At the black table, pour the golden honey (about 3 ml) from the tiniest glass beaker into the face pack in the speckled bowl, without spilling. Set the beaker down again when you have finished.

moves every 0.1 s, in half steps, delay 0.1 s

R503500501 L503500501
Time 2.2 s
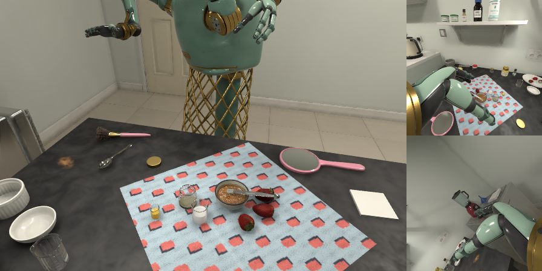C533 R412545490515490402401504485081t513490603i518589604m503590605e423511571 L528530413436571470461503592081t513510603i518411604m503411605e505476463

R501504502 L503504501
R501516502e499516498 L501518502e497518499
R503532501e500532500 L501532502e496536500
R503544501e499544498 L503544501e499542498
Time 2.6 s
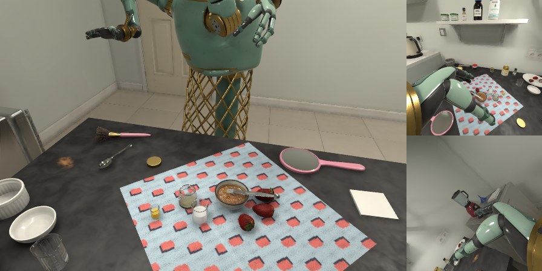C533 R412548490515490402401504485081t513490603i518589604m503590605e423513571 L528533414436571470461503592081t513510603i518411604m503411605e505478462

R501550502e495548496 L503550501e503540498
R501546502e497546495 L503548501e502540499
R503542501e498542497 L503544501e499542498
R503538501e499540498 L501538502e495542499
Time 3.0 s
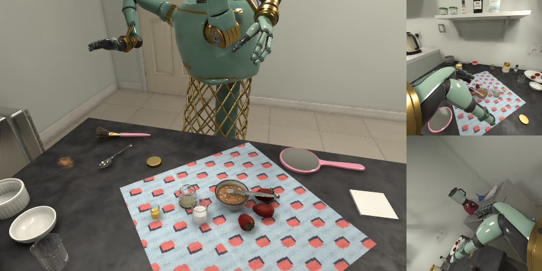C533 R411559491515490402401504485081t513490603i518589604m503590605e422523570 L528544413436571470461503592081t513510603i518411604m503411605e506487462

R503536501e500538500 L501536502e496540500
R503536501e499538498 L503538501e497540499
R501538502e500538500 L503538501e497540499
R501530502e504532502 L503530501e492542502
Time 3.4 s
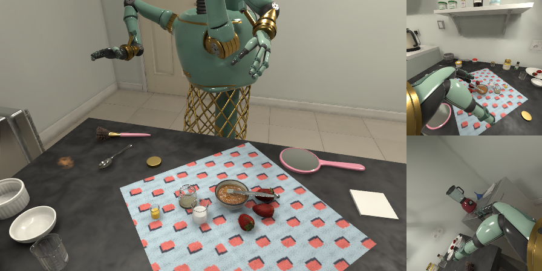C533 R412567490515490402401504485081t513490603i518589604m503590605e422532570 L528552413436571470461503592081t513510603i518411604m503411605e506496462

R503514501e505518504 L501516502e489530505
hold
R501500502
hold
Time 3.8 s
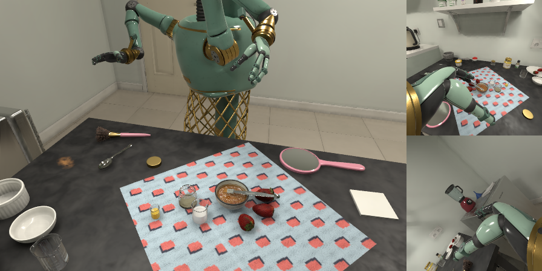C533 R412570490515490402401505485081t513490603i518589604m503590605e423536571 L528555413436571470461503592081t513510603i518411604m503411605e504502463

hold
L495506489500502500500t500499501i500501501m500502500
L486514473t500490501i500510501m500510500
L474524453502504499500t500488501i500512501m500512500
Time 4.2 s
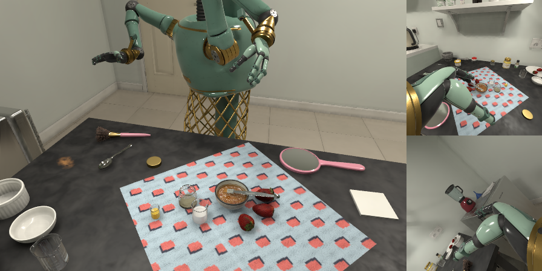C533 R412570491515490402401504485081t513490603i518589604m503590605e423536571 L527556412436571471462503592081t513509604i518412605m503412605e505501462

L463532438502506499500t500486501i500511500m500512500
L456538428501506497500t500492500i500506500e476526449
L453540423501508497500t500489500i500505500e474532446
L453544423500508500500t500498500i500502500m500503500e478534445
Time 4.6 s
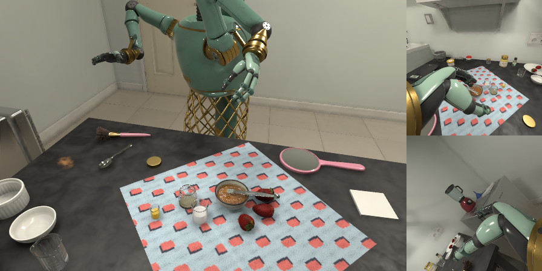C533 R411570490515490402401505485081t513490603i518589604m503590605e423536571 L518563397436573476467502594057t513495605i518426606m503425605e501505453

L454544425500506500500t500496500i500501500
L454544425501506497500t501483497i500511499m500507499
L454546425499506498500t500501500i500502500m500502500
L454548425500506500500
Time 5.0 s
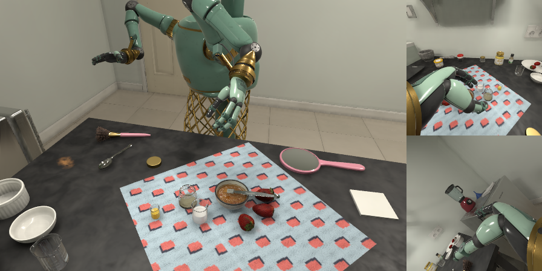C533 R412570490515490402401505485081t513490603i518589604m503590605e423536571 L507573380435574481473501596039t513483604i518433605m504430605e497513442

L454550425501506497500
L454550425499506498500
L456550428499508498500e495562456
L458548432499506498500
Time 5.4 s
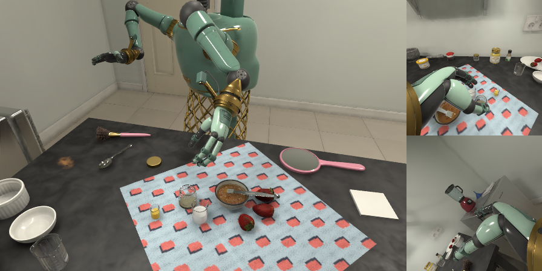C533 R412570490515490402401504485081t513490603i518589604m503590605e423536571 L496585363435575485478500598050t513492605i518430606m504429605e496523431

L463544438499504498500
L472534454500504500500
L482522471
L493508488
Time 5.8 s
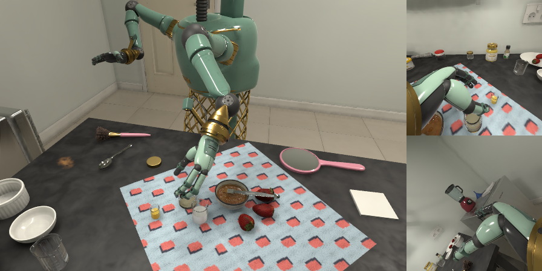C533 R412570490515490402401504485081t513490603i518589604m503590605e423536572 L489594351435575489482499598050t513492605i518430606m504429605e497535423

L499500498497500499500
L499498503
hold
hold
hold
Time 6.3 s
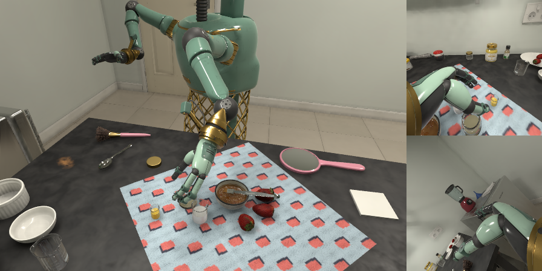C533 R412570490515490402401504485081t513490603i518589604m503590605e423536572 L488595350435575488482500598050t513492605i518430606m504429605e498537423

L500498504
L501498506
hold
hold
hold
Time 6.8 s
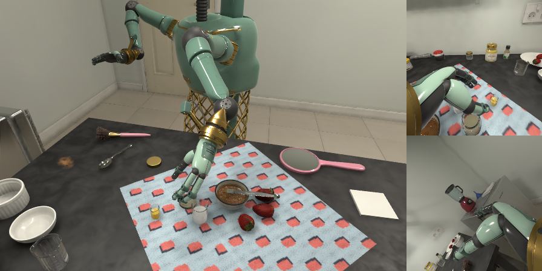C533 R412570490515490402401504485081t513490603i518589604m503590605e423536572 L488595350435575488482500598050t513492605i518430606m504429605e498537423

L493506500t500498500i500501500m500501500
L485514498t500494500i500503500m500502500
L473526493t500499500i500500499m500501500
L462536491t500495500i500503500m500502500
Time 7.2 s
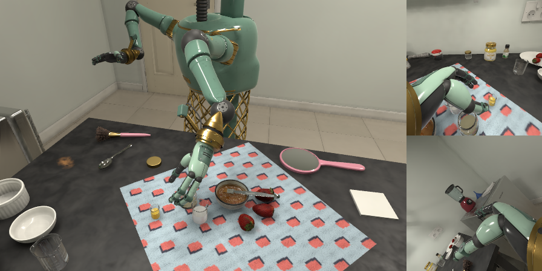C533 R412570490515490402401504485081t513490603i518589604m503590605e423536572 L486597349435575488482500598046t513489605i518431606m504430605e497539422

L462542491500500500500t500498500i500503500m500503500
L468542494i500502500m500501500
L479534496t500494499i500505500m500503500
L488524500t500497500m500505500
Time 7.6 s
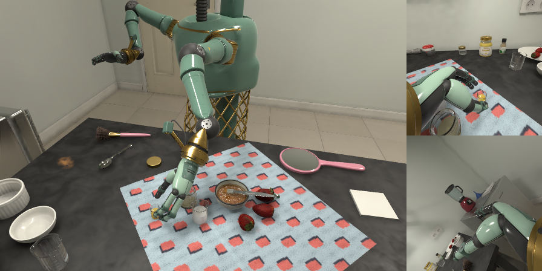C533 R412570490515490402401505485081t513490603i518589604m503590605e423536572 L477607347435575489483500598041t513487605i518434605m504432605e495547421

L495514503t500501500i500501500m500502500
L498508504t500496500i500502500m500502500
L498504504t500499500i500501500m500502500
Lt500496500i500503500
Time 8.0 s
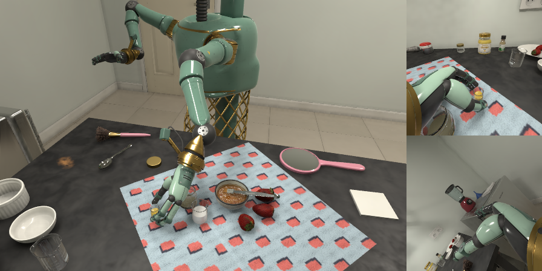C533 R412570490515490402401504485081t513490603i518589604m503590605e423536572 L476610346435575488482500598034t513483605i518437605m504436605e495550421

Lt500501500i500501500
L502498503t500497500i500504500m500504500
Lt500495500i500505500m500505500
Li500505500m500505500
Lt500495500i500505500m500505500
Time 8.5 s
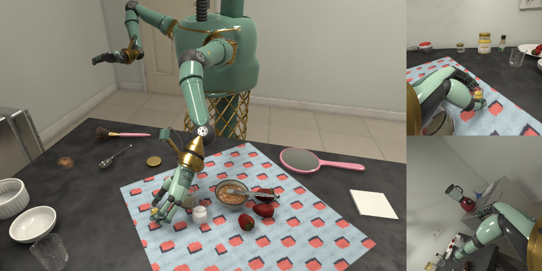C533 R412570490515490402401504485081t513490603i518589604m503590605e423536572 L476610346435575488482500598027t513480605i518442605m504440605e495551421

Lt500496500i500505500m500505500
Lt500496500i500505500m500505500
Lt500501500i500501500m500505500
Lt500499500i500502500m500501500
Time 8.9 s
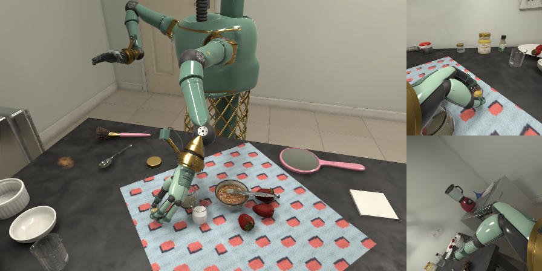C533 R412570490515490402401504485081t513490603i518589604m503590605e423536572 L476610346435575488482500598017t513476605i518446606m504446606e495551421

Lt500493498i500504499m500501499
Lt500490497i500506498
Li500505498m500502499
Li500505498m500503499
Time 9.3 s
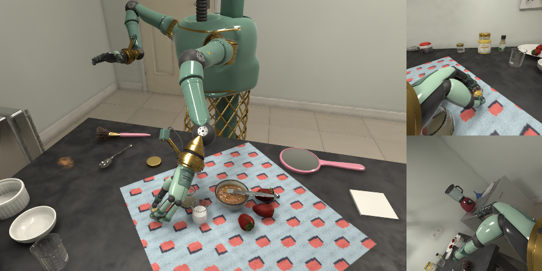C533 R412570490515490402401504485081t513490603i518589604m503590605e423536572 L476610346435575488482500598016t513475604i518447606m504447605e495551421

Lt501494499
Lt501495499i499504499
hold
L500496504
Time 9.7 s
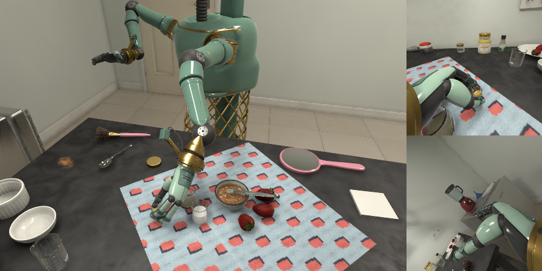C533 R412570490515490402401504485081t513490603i518589604m503590605e423536572 L476610346435575488482500598016t513476604i518448605m504447605e495551421

L502484503t500494499m500502499
L505470504501502497500
L510458505500508488500e492480507
L516452507501514478500e494476509
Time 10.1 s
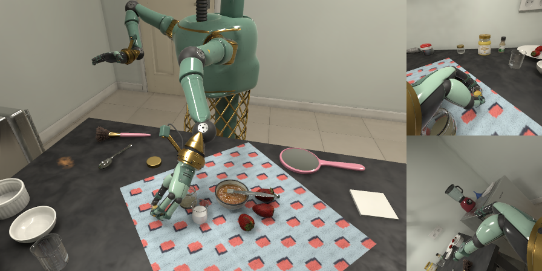C533 R412570490515490402401504485081t513490603i518589604m503590605e423536572 L476607346436576489483500599016t513476605i517448605m503447605e495548421

L520456506500516472500
L525466506500518469500
L529474508500518469500
L530478507500518469500
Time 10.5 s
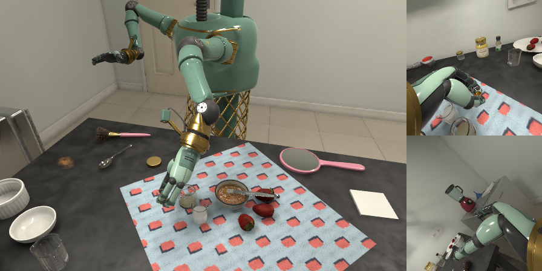C533 R412570490515490402401504485081t513490603i518589604m503590605e423536572 L481598347451587496495502600016t513476605i517448605m503447605e495543422

L531482509500518469500
L534486510501518471500
L534488510501518471500
L536492509500518469500
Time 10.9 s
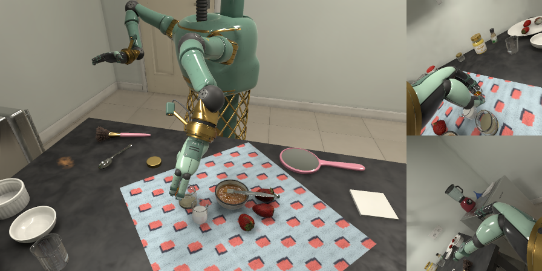C533 R412570490515490402401504485081t513490603i518589604m503590605e423536571 L489595348473596502510501600016t513476605i517448605m503447605e495541423

L537494510500520469500
L538496512500520469500
L540498511500518469500
L541500510500518469500
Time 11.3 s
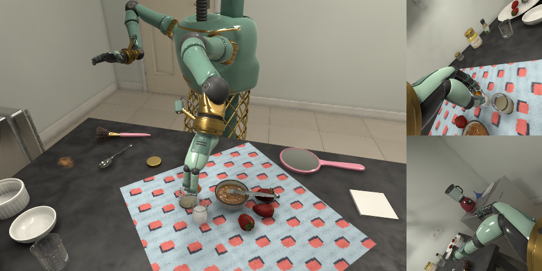C533 R412570490515490402401504485081t513490603i518589604m503590605e423536572 L498594350496600505524496597016t513476605i517448605m503447605e496540422

L544502511500518469500e496512498
L545504512500518469500e493514500
L546508514500518469500
L546512514500518469500
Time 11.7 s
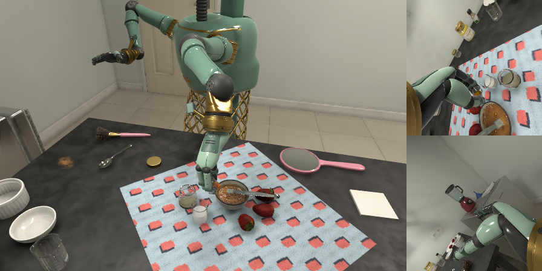C533 R412570490515490402401504485081t513490603i518589604m503590605e423536572 L508594352521598504536489593016t513476605i517448605m503447605e495541422

L546516514501516471500
L542520512502514476500
L533518508500512481500
L521516508502508487500
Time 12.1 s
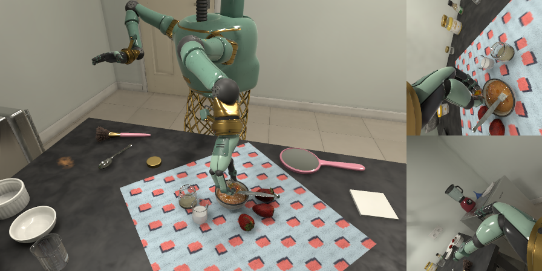C533 R412570490515490402401504485081t513490603i518589604m503590605e423536572 L519598354541591500544480587016t513476605i517448605m503447605e495542422

L510510505500502493500
hold
L500498504500500500500
hold
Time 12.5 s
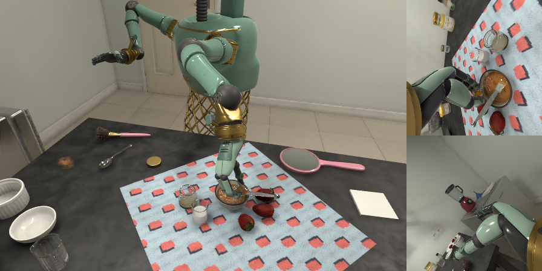C533 R412570490515490402401504485081t513490603i518589604m503590605e423536572 L522600354547588499545477586016t513476605i517448605m503447605e494544422

hold
hold
hold
hold
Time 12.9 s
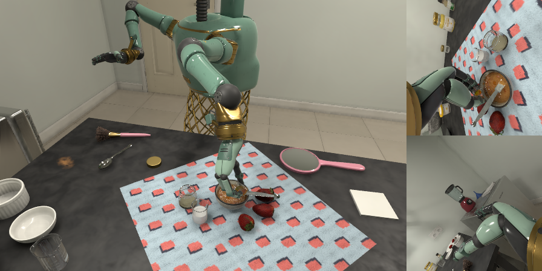C533 R412570490515490402401504485081t513490603i518589604m503590605e423536572 L522600354547588499546477586016t513476605i517448605m503447605e494544422

hold
hold
hold
L500500504497500495500
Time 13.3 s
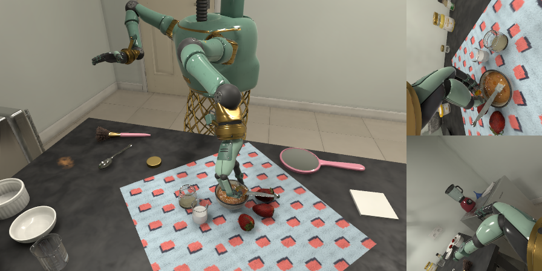C533 R412570490515490402401504485081t513490603i518589604m503590605e423536572 L522600354547588499546477586016t513476605i517448605m503447605e494544422

L499500505495500489500
L494502506493500481500
L494502509489500474500
L494500509487500471500
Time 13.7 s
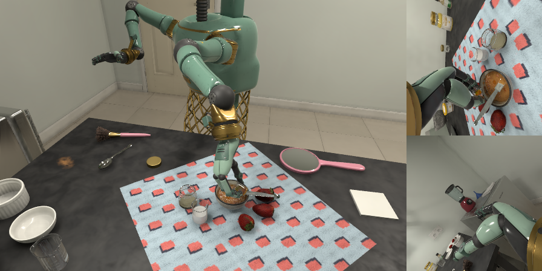C533 R412570490515490402401504485081t513490603i518589604m503590605e423536572 L521600354554584496543476587016t513476605i517448605m503447605e491545424

L494500509487500468500e457544529
L495500508489500467500t499493498e463554525
L496500505489500467500
L496500505487500468500
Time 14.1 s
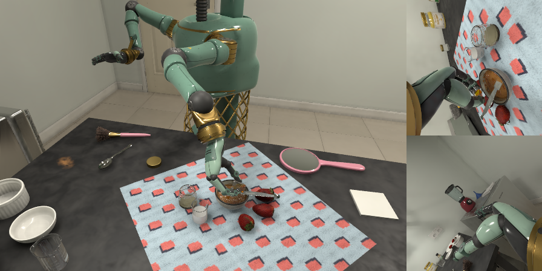C533 R411570490515490402401505485081t513490603i518589604m503590605e423536572 L520600355573568489537474589016t513476605i517448605m503447605e481553430

L496500505487500468500t500494499
L498500504489500470500
L498498504488500472500
L497498507489502474500
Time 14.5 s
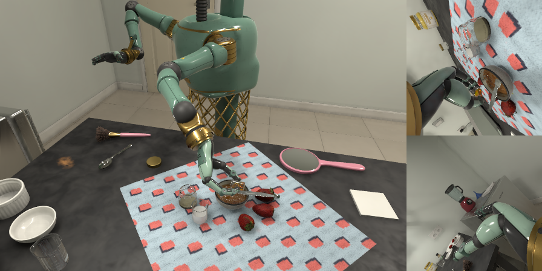C533 R412570490515490402401504485081t513490603i518589604m503590605e423536572 L520599355587547484531474591016t512475605i517448605m503447605e477565435

L499500505490502476500
L498498504491500477500
L498496504493500476500
L499494505492500475500
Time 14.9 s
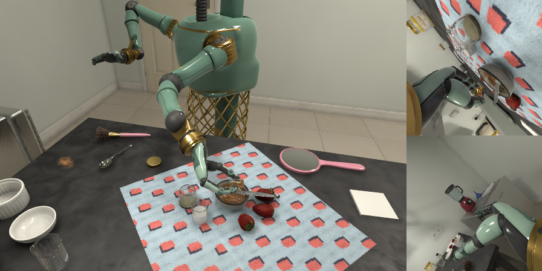C533 R412570490515490402401504485081t513490603i518589604m503590605e423536572 L519599356594528480527476593016t512475605i517448605m503447605e478575439

L500490504490500476500t502493498
L499490503490500476500
L499490503491500477500
L499486503491500477500
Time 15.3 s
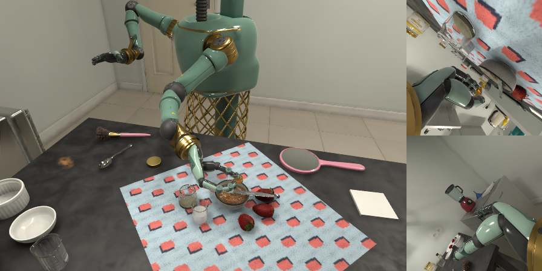C533 R412570490515490402401504485081t513490603i518589604m503590605e423536572 L518596356597508479522478595015t513475605i517448605m503447605e480583441

L498484504490500476500
L500484504490500476500
L500482504491500477500
L499482503491500477500
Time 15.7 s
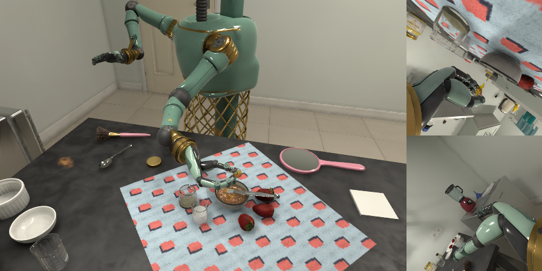C533 R412570490515490402401504485081t513490603i518589604m503590605e423536572 L518593356597489479518481596015t513475604i517448605m503447605e484588442

L499482503492500479500
L502486503495500484500t500494499
L502490503495500489500
hold
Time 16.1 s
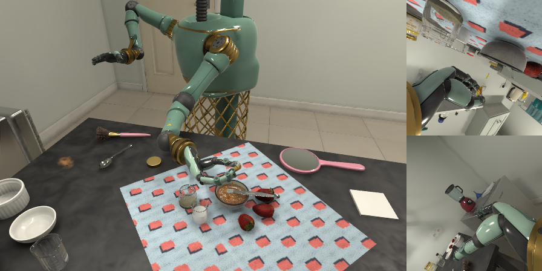C533 R412570490515490402401504485081t513490603i518589604m503590605e423536572 L517589356594473480516484597015t513475605i517448605m503447605e487591441

hold
hold
hold
L501498502
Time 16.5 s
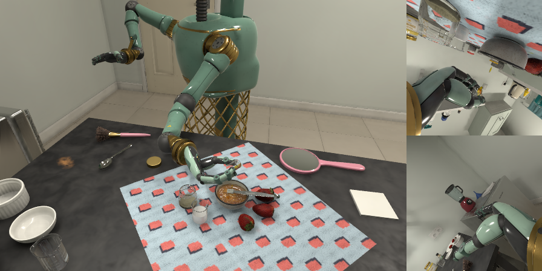C533 R412570490515490402401504485081t513490603i518589604m503590605e423536572 L517588357594470481515484598016t513475605i517448605m503447605e488592441

hold
hold
hold
hold
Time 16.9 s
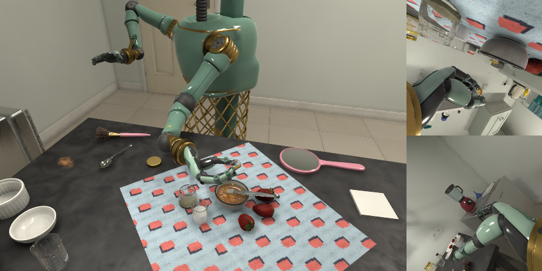C533 R412570490515490402401504485081t513490603i518589604m503590605e423536572 L517588356594470481515484598016t513475605i517448605m503447605e488592441

hold
hold
hold
hold
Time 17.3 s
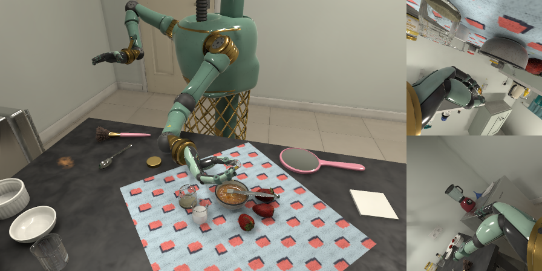C533 R412570490515490402401504485081t513490603i518589604m503590605e423536572 L517588356594470481515484598016t513475605i517448605m503447605e488592441

hold
hold
hold
hold
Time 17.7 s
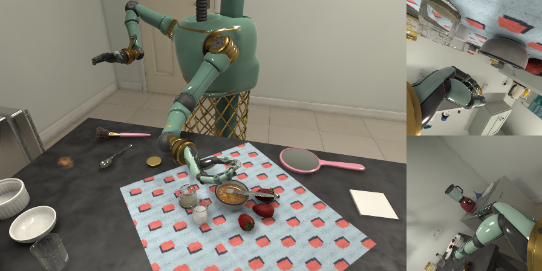C533 R412570490515490402401504485081t513490603i518589604m503590605e423536572 L517588356594470481515484598016t513475605i517448605m503447605e488592441

Lt499494498
hold
hold
hold
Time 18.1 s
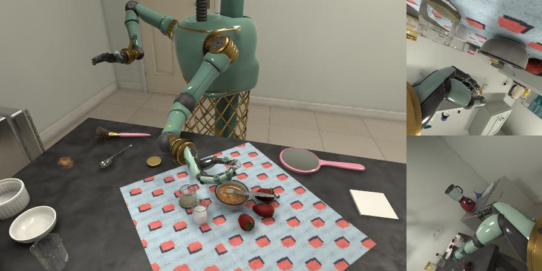C533 R412570490515490402401504485081t513490603i518589604m503590605e423536572 L517588356594470481515484598016t512475605i517448605m503447605e488592441

hold
hold
hold
hold
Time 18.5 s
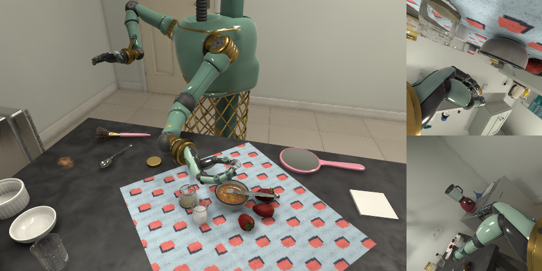C533 R412570490515490402401504485081t513490603i518589604m503590605e423536572 L517588356594470481515484598016t512475604i517448605m503447605e488592441

hold
hold
hold
hold
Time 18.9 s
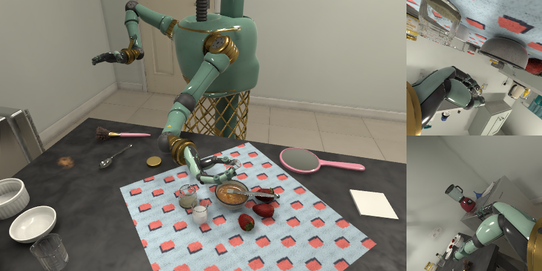C533 R412570490515490402401504485081t513490603i518589604m503590605e423536572 L517588356594470481515484598016t512475604i517448605m503447605e488592441

hold
hold
hold
hold
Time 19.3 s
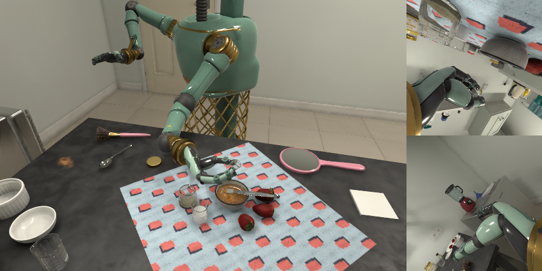C533 R412570490515490402401504485081t513490603i518589604m503590605e423536572 L517588356594470481515484598016t512475604i517448605m503447605e488592441

hold
hold
Lt501494499m500502500
hold
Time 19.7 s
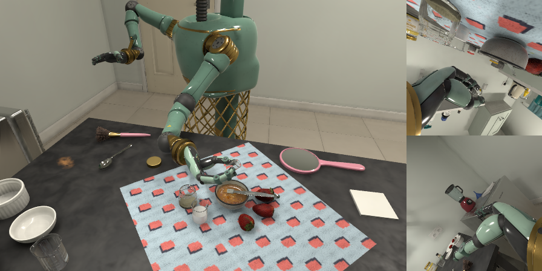C533 R412570490515490402401504485081t513490603i518589604m503590605e423536572 L517588356594470481515484598016t512475604i517448605m503447605e488592441

hold
hold
hold
hold
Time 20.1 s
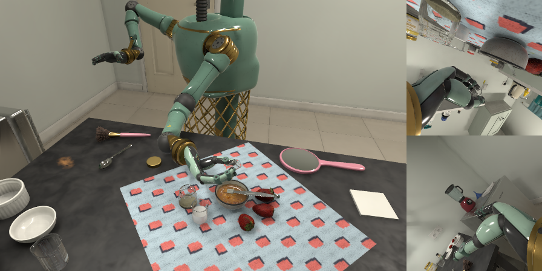C533 R412570490515490402401504485081t513490603i518589604m503590605e423536572 L517588356594470481515484598016t513475605i517448605m503447606e488592441

hold
hold
hold
hold
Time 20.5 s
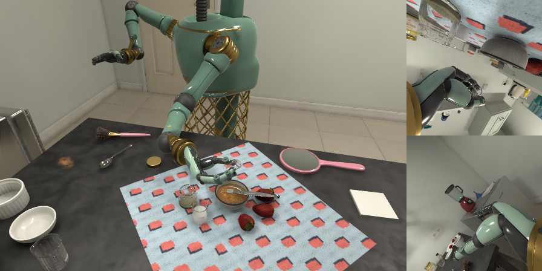C533 R412570490515490402401504485081t513490603i518589604m503590605e423536572 L517588356594470481515484598016t513475605i517448605m503447606e488592441

L502500503
L502504503501500506500
L502510503506500513500
L504516502508500521500e490488499
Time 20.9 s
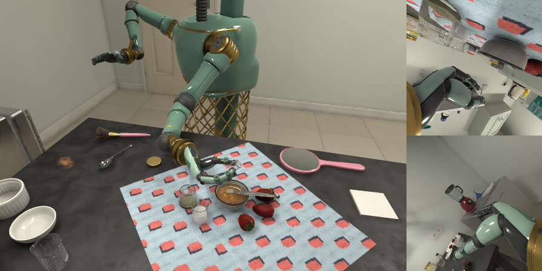C533 R412570490515490402401504485081t513490603i518589604m503590605e423536572 L517589356594472480516484598016t513475605i517448605m503447606e487591441

L504520502510500529500e487484498
L505520501513500532500
L505518501514500534500
L505516501514500534500
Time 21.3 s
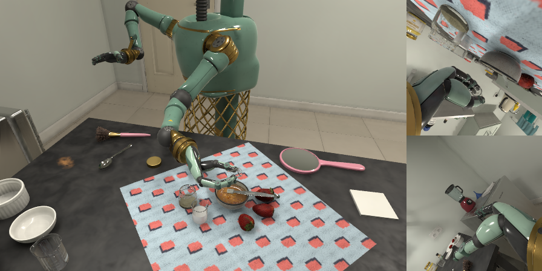C533 R412570490515490402401504485081t513490603i518589604m503590605e423536571 L518594356598493479519480596016t513475605i517448605m503447606e484588442

L505514501512500535500
L505510501512500535500
L507506500514500534500
L507504500514500534500
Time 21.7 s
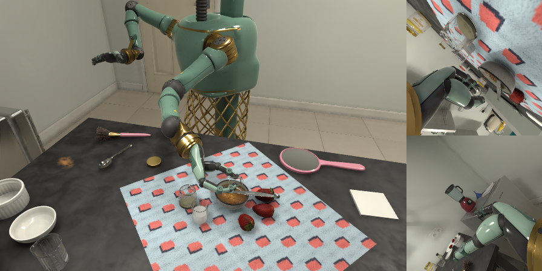C533 R412570490515490402401504485081t513490603i518589604m503590605e423536571 L519598356596521480525476594016t513475605i517448605m503447606e478578440

L507502500512500535500
L507498500512500535500
L507496500512500535500e511446475
L507496500509496534500
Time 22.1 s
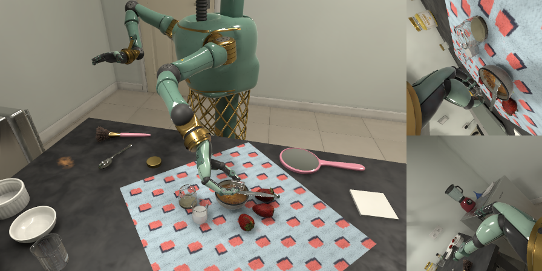C533 R412570490515490402401504485081t513490603i518589604m503590605e423536571 L520599355587547483532474591016t513475605i517448605m503447606e477563435

L505496501506494534500
L504494502504490533500
L504492502499488533500
L501492502497486534500
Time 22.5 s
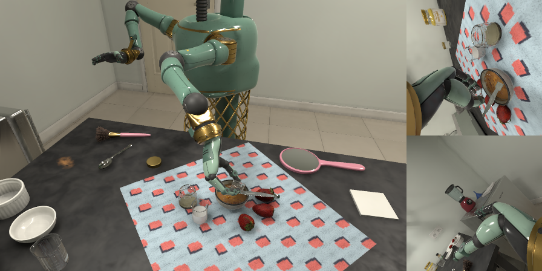C533 R412570490515490402401504485081t513490603i518589604m503590605e423536572 L520599355572569490533478592016t513475605i517448605m503447606e481554431

L498492501499486533500t501494498i500503499m500503498
L496492500499488533500
L496492500497486534500
L493492500497486534500
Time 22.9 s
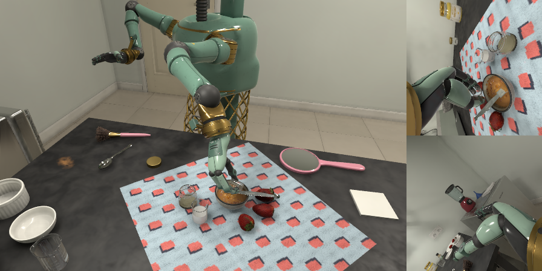C533 R412570490515490402401504485081t513490603i518589604m503590605e423536572 L519598355552585496529487595015t513475604i518447605m503447605e485546428

L490492499499486533500
L488492500498486532500
L487494501498486532500
L483494499497486534500e513492494
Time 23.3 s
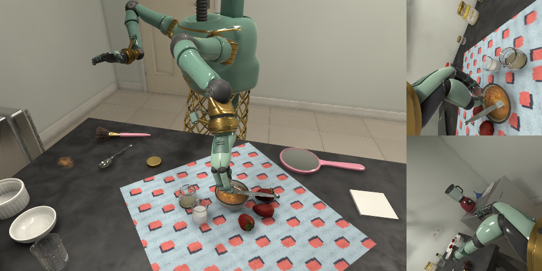C533 R412570490515490402401504485081t513490603i518589604m503590605e423536571 L516597354529596499520495598015t513475604i518447605m503447605e490541426

L482494497497488534500e514496492
L477494497499488533500
L472494496499486533500
L469494495497486534500
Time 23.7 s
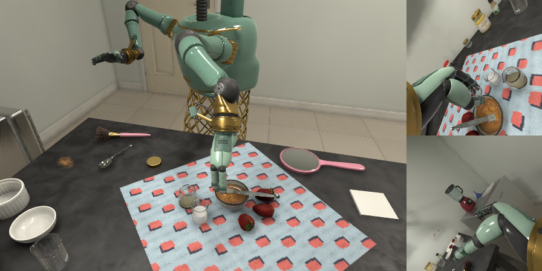C533 R412570490515490402401504485081t513490603i518589604m503590605e423536571 L510596353503600500511499599015t513475604i518447605m503447605e493539424

L467496496497486534500
L462496495497486534500
L456498494499488533500
L451500492499488533500
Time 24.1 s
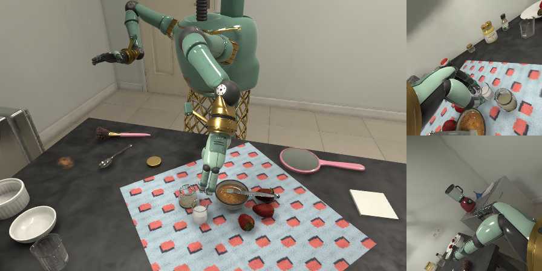C533 R412570490515490402401504485081t513490603i518589604m503590605e423536571 L502595351477597498499502600015t513475604i518447605m503447605e495537424

L445504491497486534500
L438510491497486534500e490520499
L433518489498486532500t500493499i500504500
L435538490499490526500i500504499
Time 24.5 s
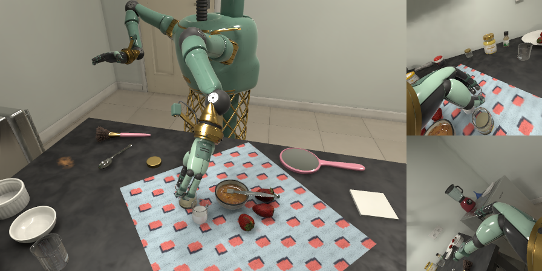C533 R412570490515490402401504485081t513490603i518589604m503590605e423536571 L488596349453588493489501599015t513475604i518447605m503447605e495538423

L444554492498494520500i500505499
L467550496497496511500t500492498
L491538501499498503500
L500524504
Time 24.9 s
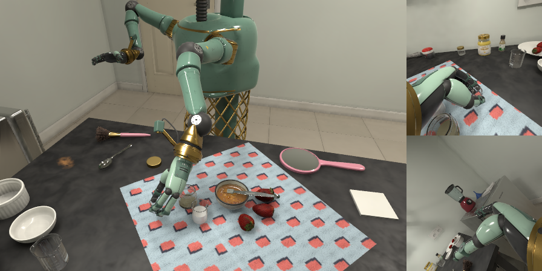C533 R411570490515490402401505485081t513490603i518589604m503590605e423536572 L476606346441580490483500598015t513475605i518448606m503447605e494547422

L503514505
hold
L500500504
hold
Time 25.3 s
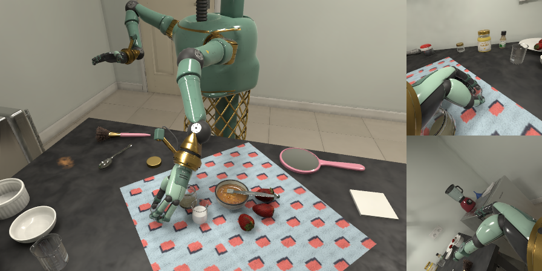C533 R412570490515490402401504485081t513490603i518589604m503590605e423536572 L476610346441580490482500598015t513475605i518448606m503447605e494550421

hold
hold
hold
hold
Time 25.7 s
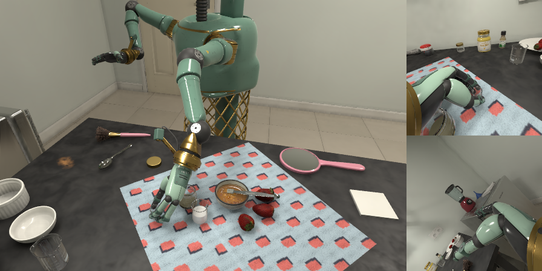C533 R412570490515490402401504485081t513490603i518589604m503590605e423536572 L476610346441580490482500598015t513475605i518448606m503447605e494550421

L501498506
hold
hold
hold
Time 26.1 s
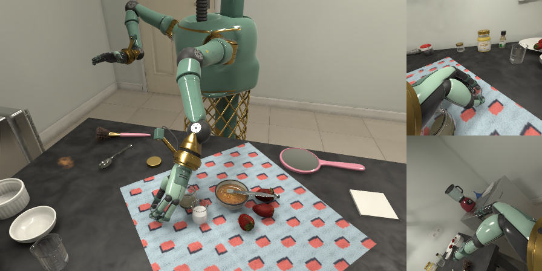C533 R412570490515490402401504485081t513490603i518589604m503590605e423536572 L476610346441580490482500598015t513475605i518448606m503447605e494550421

hold
Lt500496499i500502499m500501500
Lt500501500i500499500m500499500
Lt500502500i500498500m500498500
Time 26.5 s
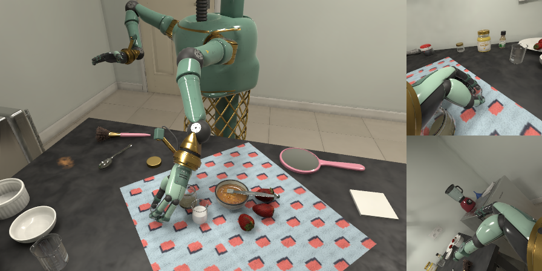C533 R412570490515490402401504485081t513490603i518589604m503590605e423536572 L476610346441580490482500598015t513475605i518448606m503447605e494550421

Lt500503500i500497500m500497500
Lt500504500i500496500m500496500
Lt500506500i500492500m500493500
Lm500495500
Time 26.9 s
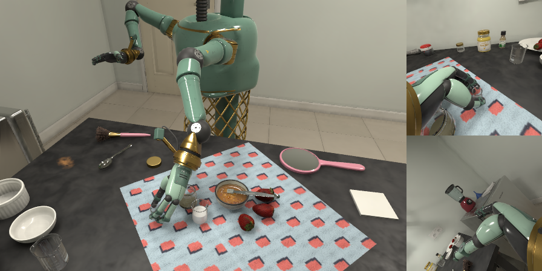C533 R412570490515490402401504485081t513490603i518589604m503590605e423536572 L476610346441580490482500598022t513478605i518444606m503444605e494550421

Li500496500
hold
Lt500500499i500501500
L503492505t500503500i500497500m500497500
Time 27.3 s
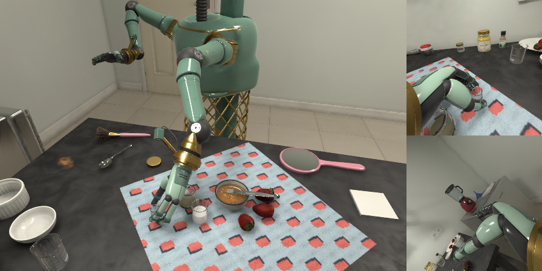C533 R412570490515490402401504485081t513490603i518589604m503590605e423536572 L476610346441580490482500598032t513483605i518438606m503439605e494550421

L508482505t500501500i500500499m500499500
L516466507498500504500t500506500i500495499m500494500
L527448509498500508500t500501500i500499500m500498500
L537436510498500513500t500508500i500492500m501492500e515458502
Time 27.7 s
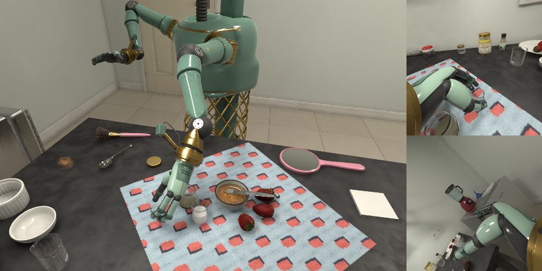C533 R412570490515490402401504485081t513490603i518589604m503590605e423536572 L477606346440580489482500598036t513485604i518437605m503436605e494546422

L547430511498500515500t500515500i500485500m501485500e520458502
L551434511497500514500t500523499i499481500m500478500
L549442512497500511500i499485500m500482500
L540454511i500491499
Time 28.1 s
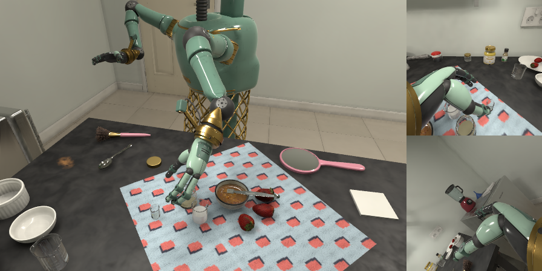C533 R412570490515490402401504485081t513490603i518589604m503590605e423536571 L487591348433573488482500598067t513500605i518421606m504420606e499536422

L527470509499500503500i500496499
L515484505
hold
hold
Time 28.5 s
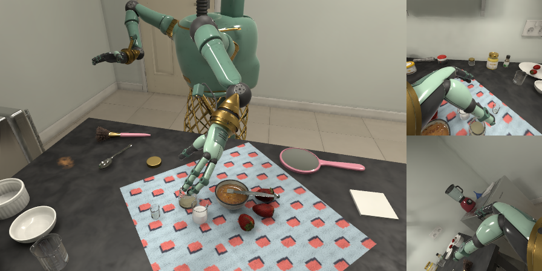C533 R412570490515490402401504485081t513490603i518589604m503590605e423536571 L493584349430571487482500598081t513510603i518412604m504410606e503531423

hold
hold
L500498504
hold
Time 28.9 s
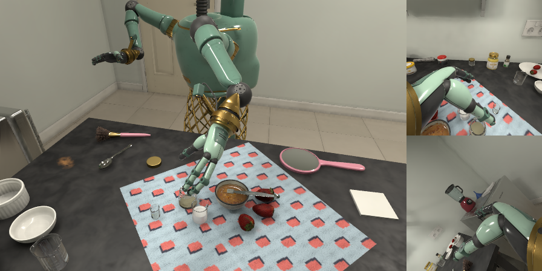C533 R412570490515490402401504485081t513490603i518589604m503590605e423536571 L493584349430571487482500598081t513510603i518411604m504410605e503531423

hold
hold
hold
hold
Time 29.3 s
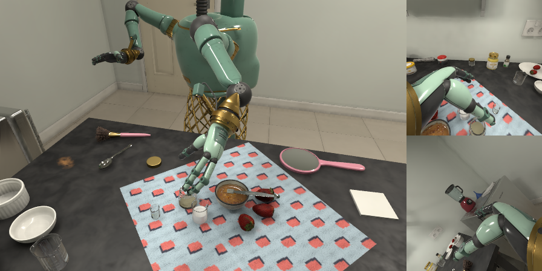C533 R412570490515490402401504485081t513490603i518589604m503590605e423536571 L493584349430571487482500598081t513510603i518411604m504410605e503531423

hold
hold
hold
hold
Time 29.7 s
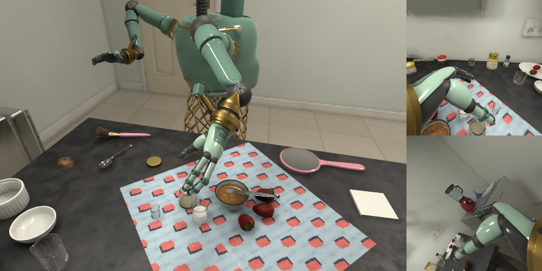C533 R412570490515490402401504485081t513490603i518589604m503590605e423536571 L493584349430571487482500598081t513510603i518411604m504410605e503531423

hold
hold
hold
hold
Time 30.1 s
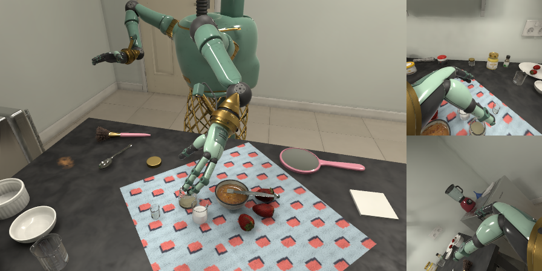C533 R412570490515490402401504485081t513490603i518589604m503590605e423536571 L493584349430571487482500598081t513510603i518411604m504410605e503531423

done
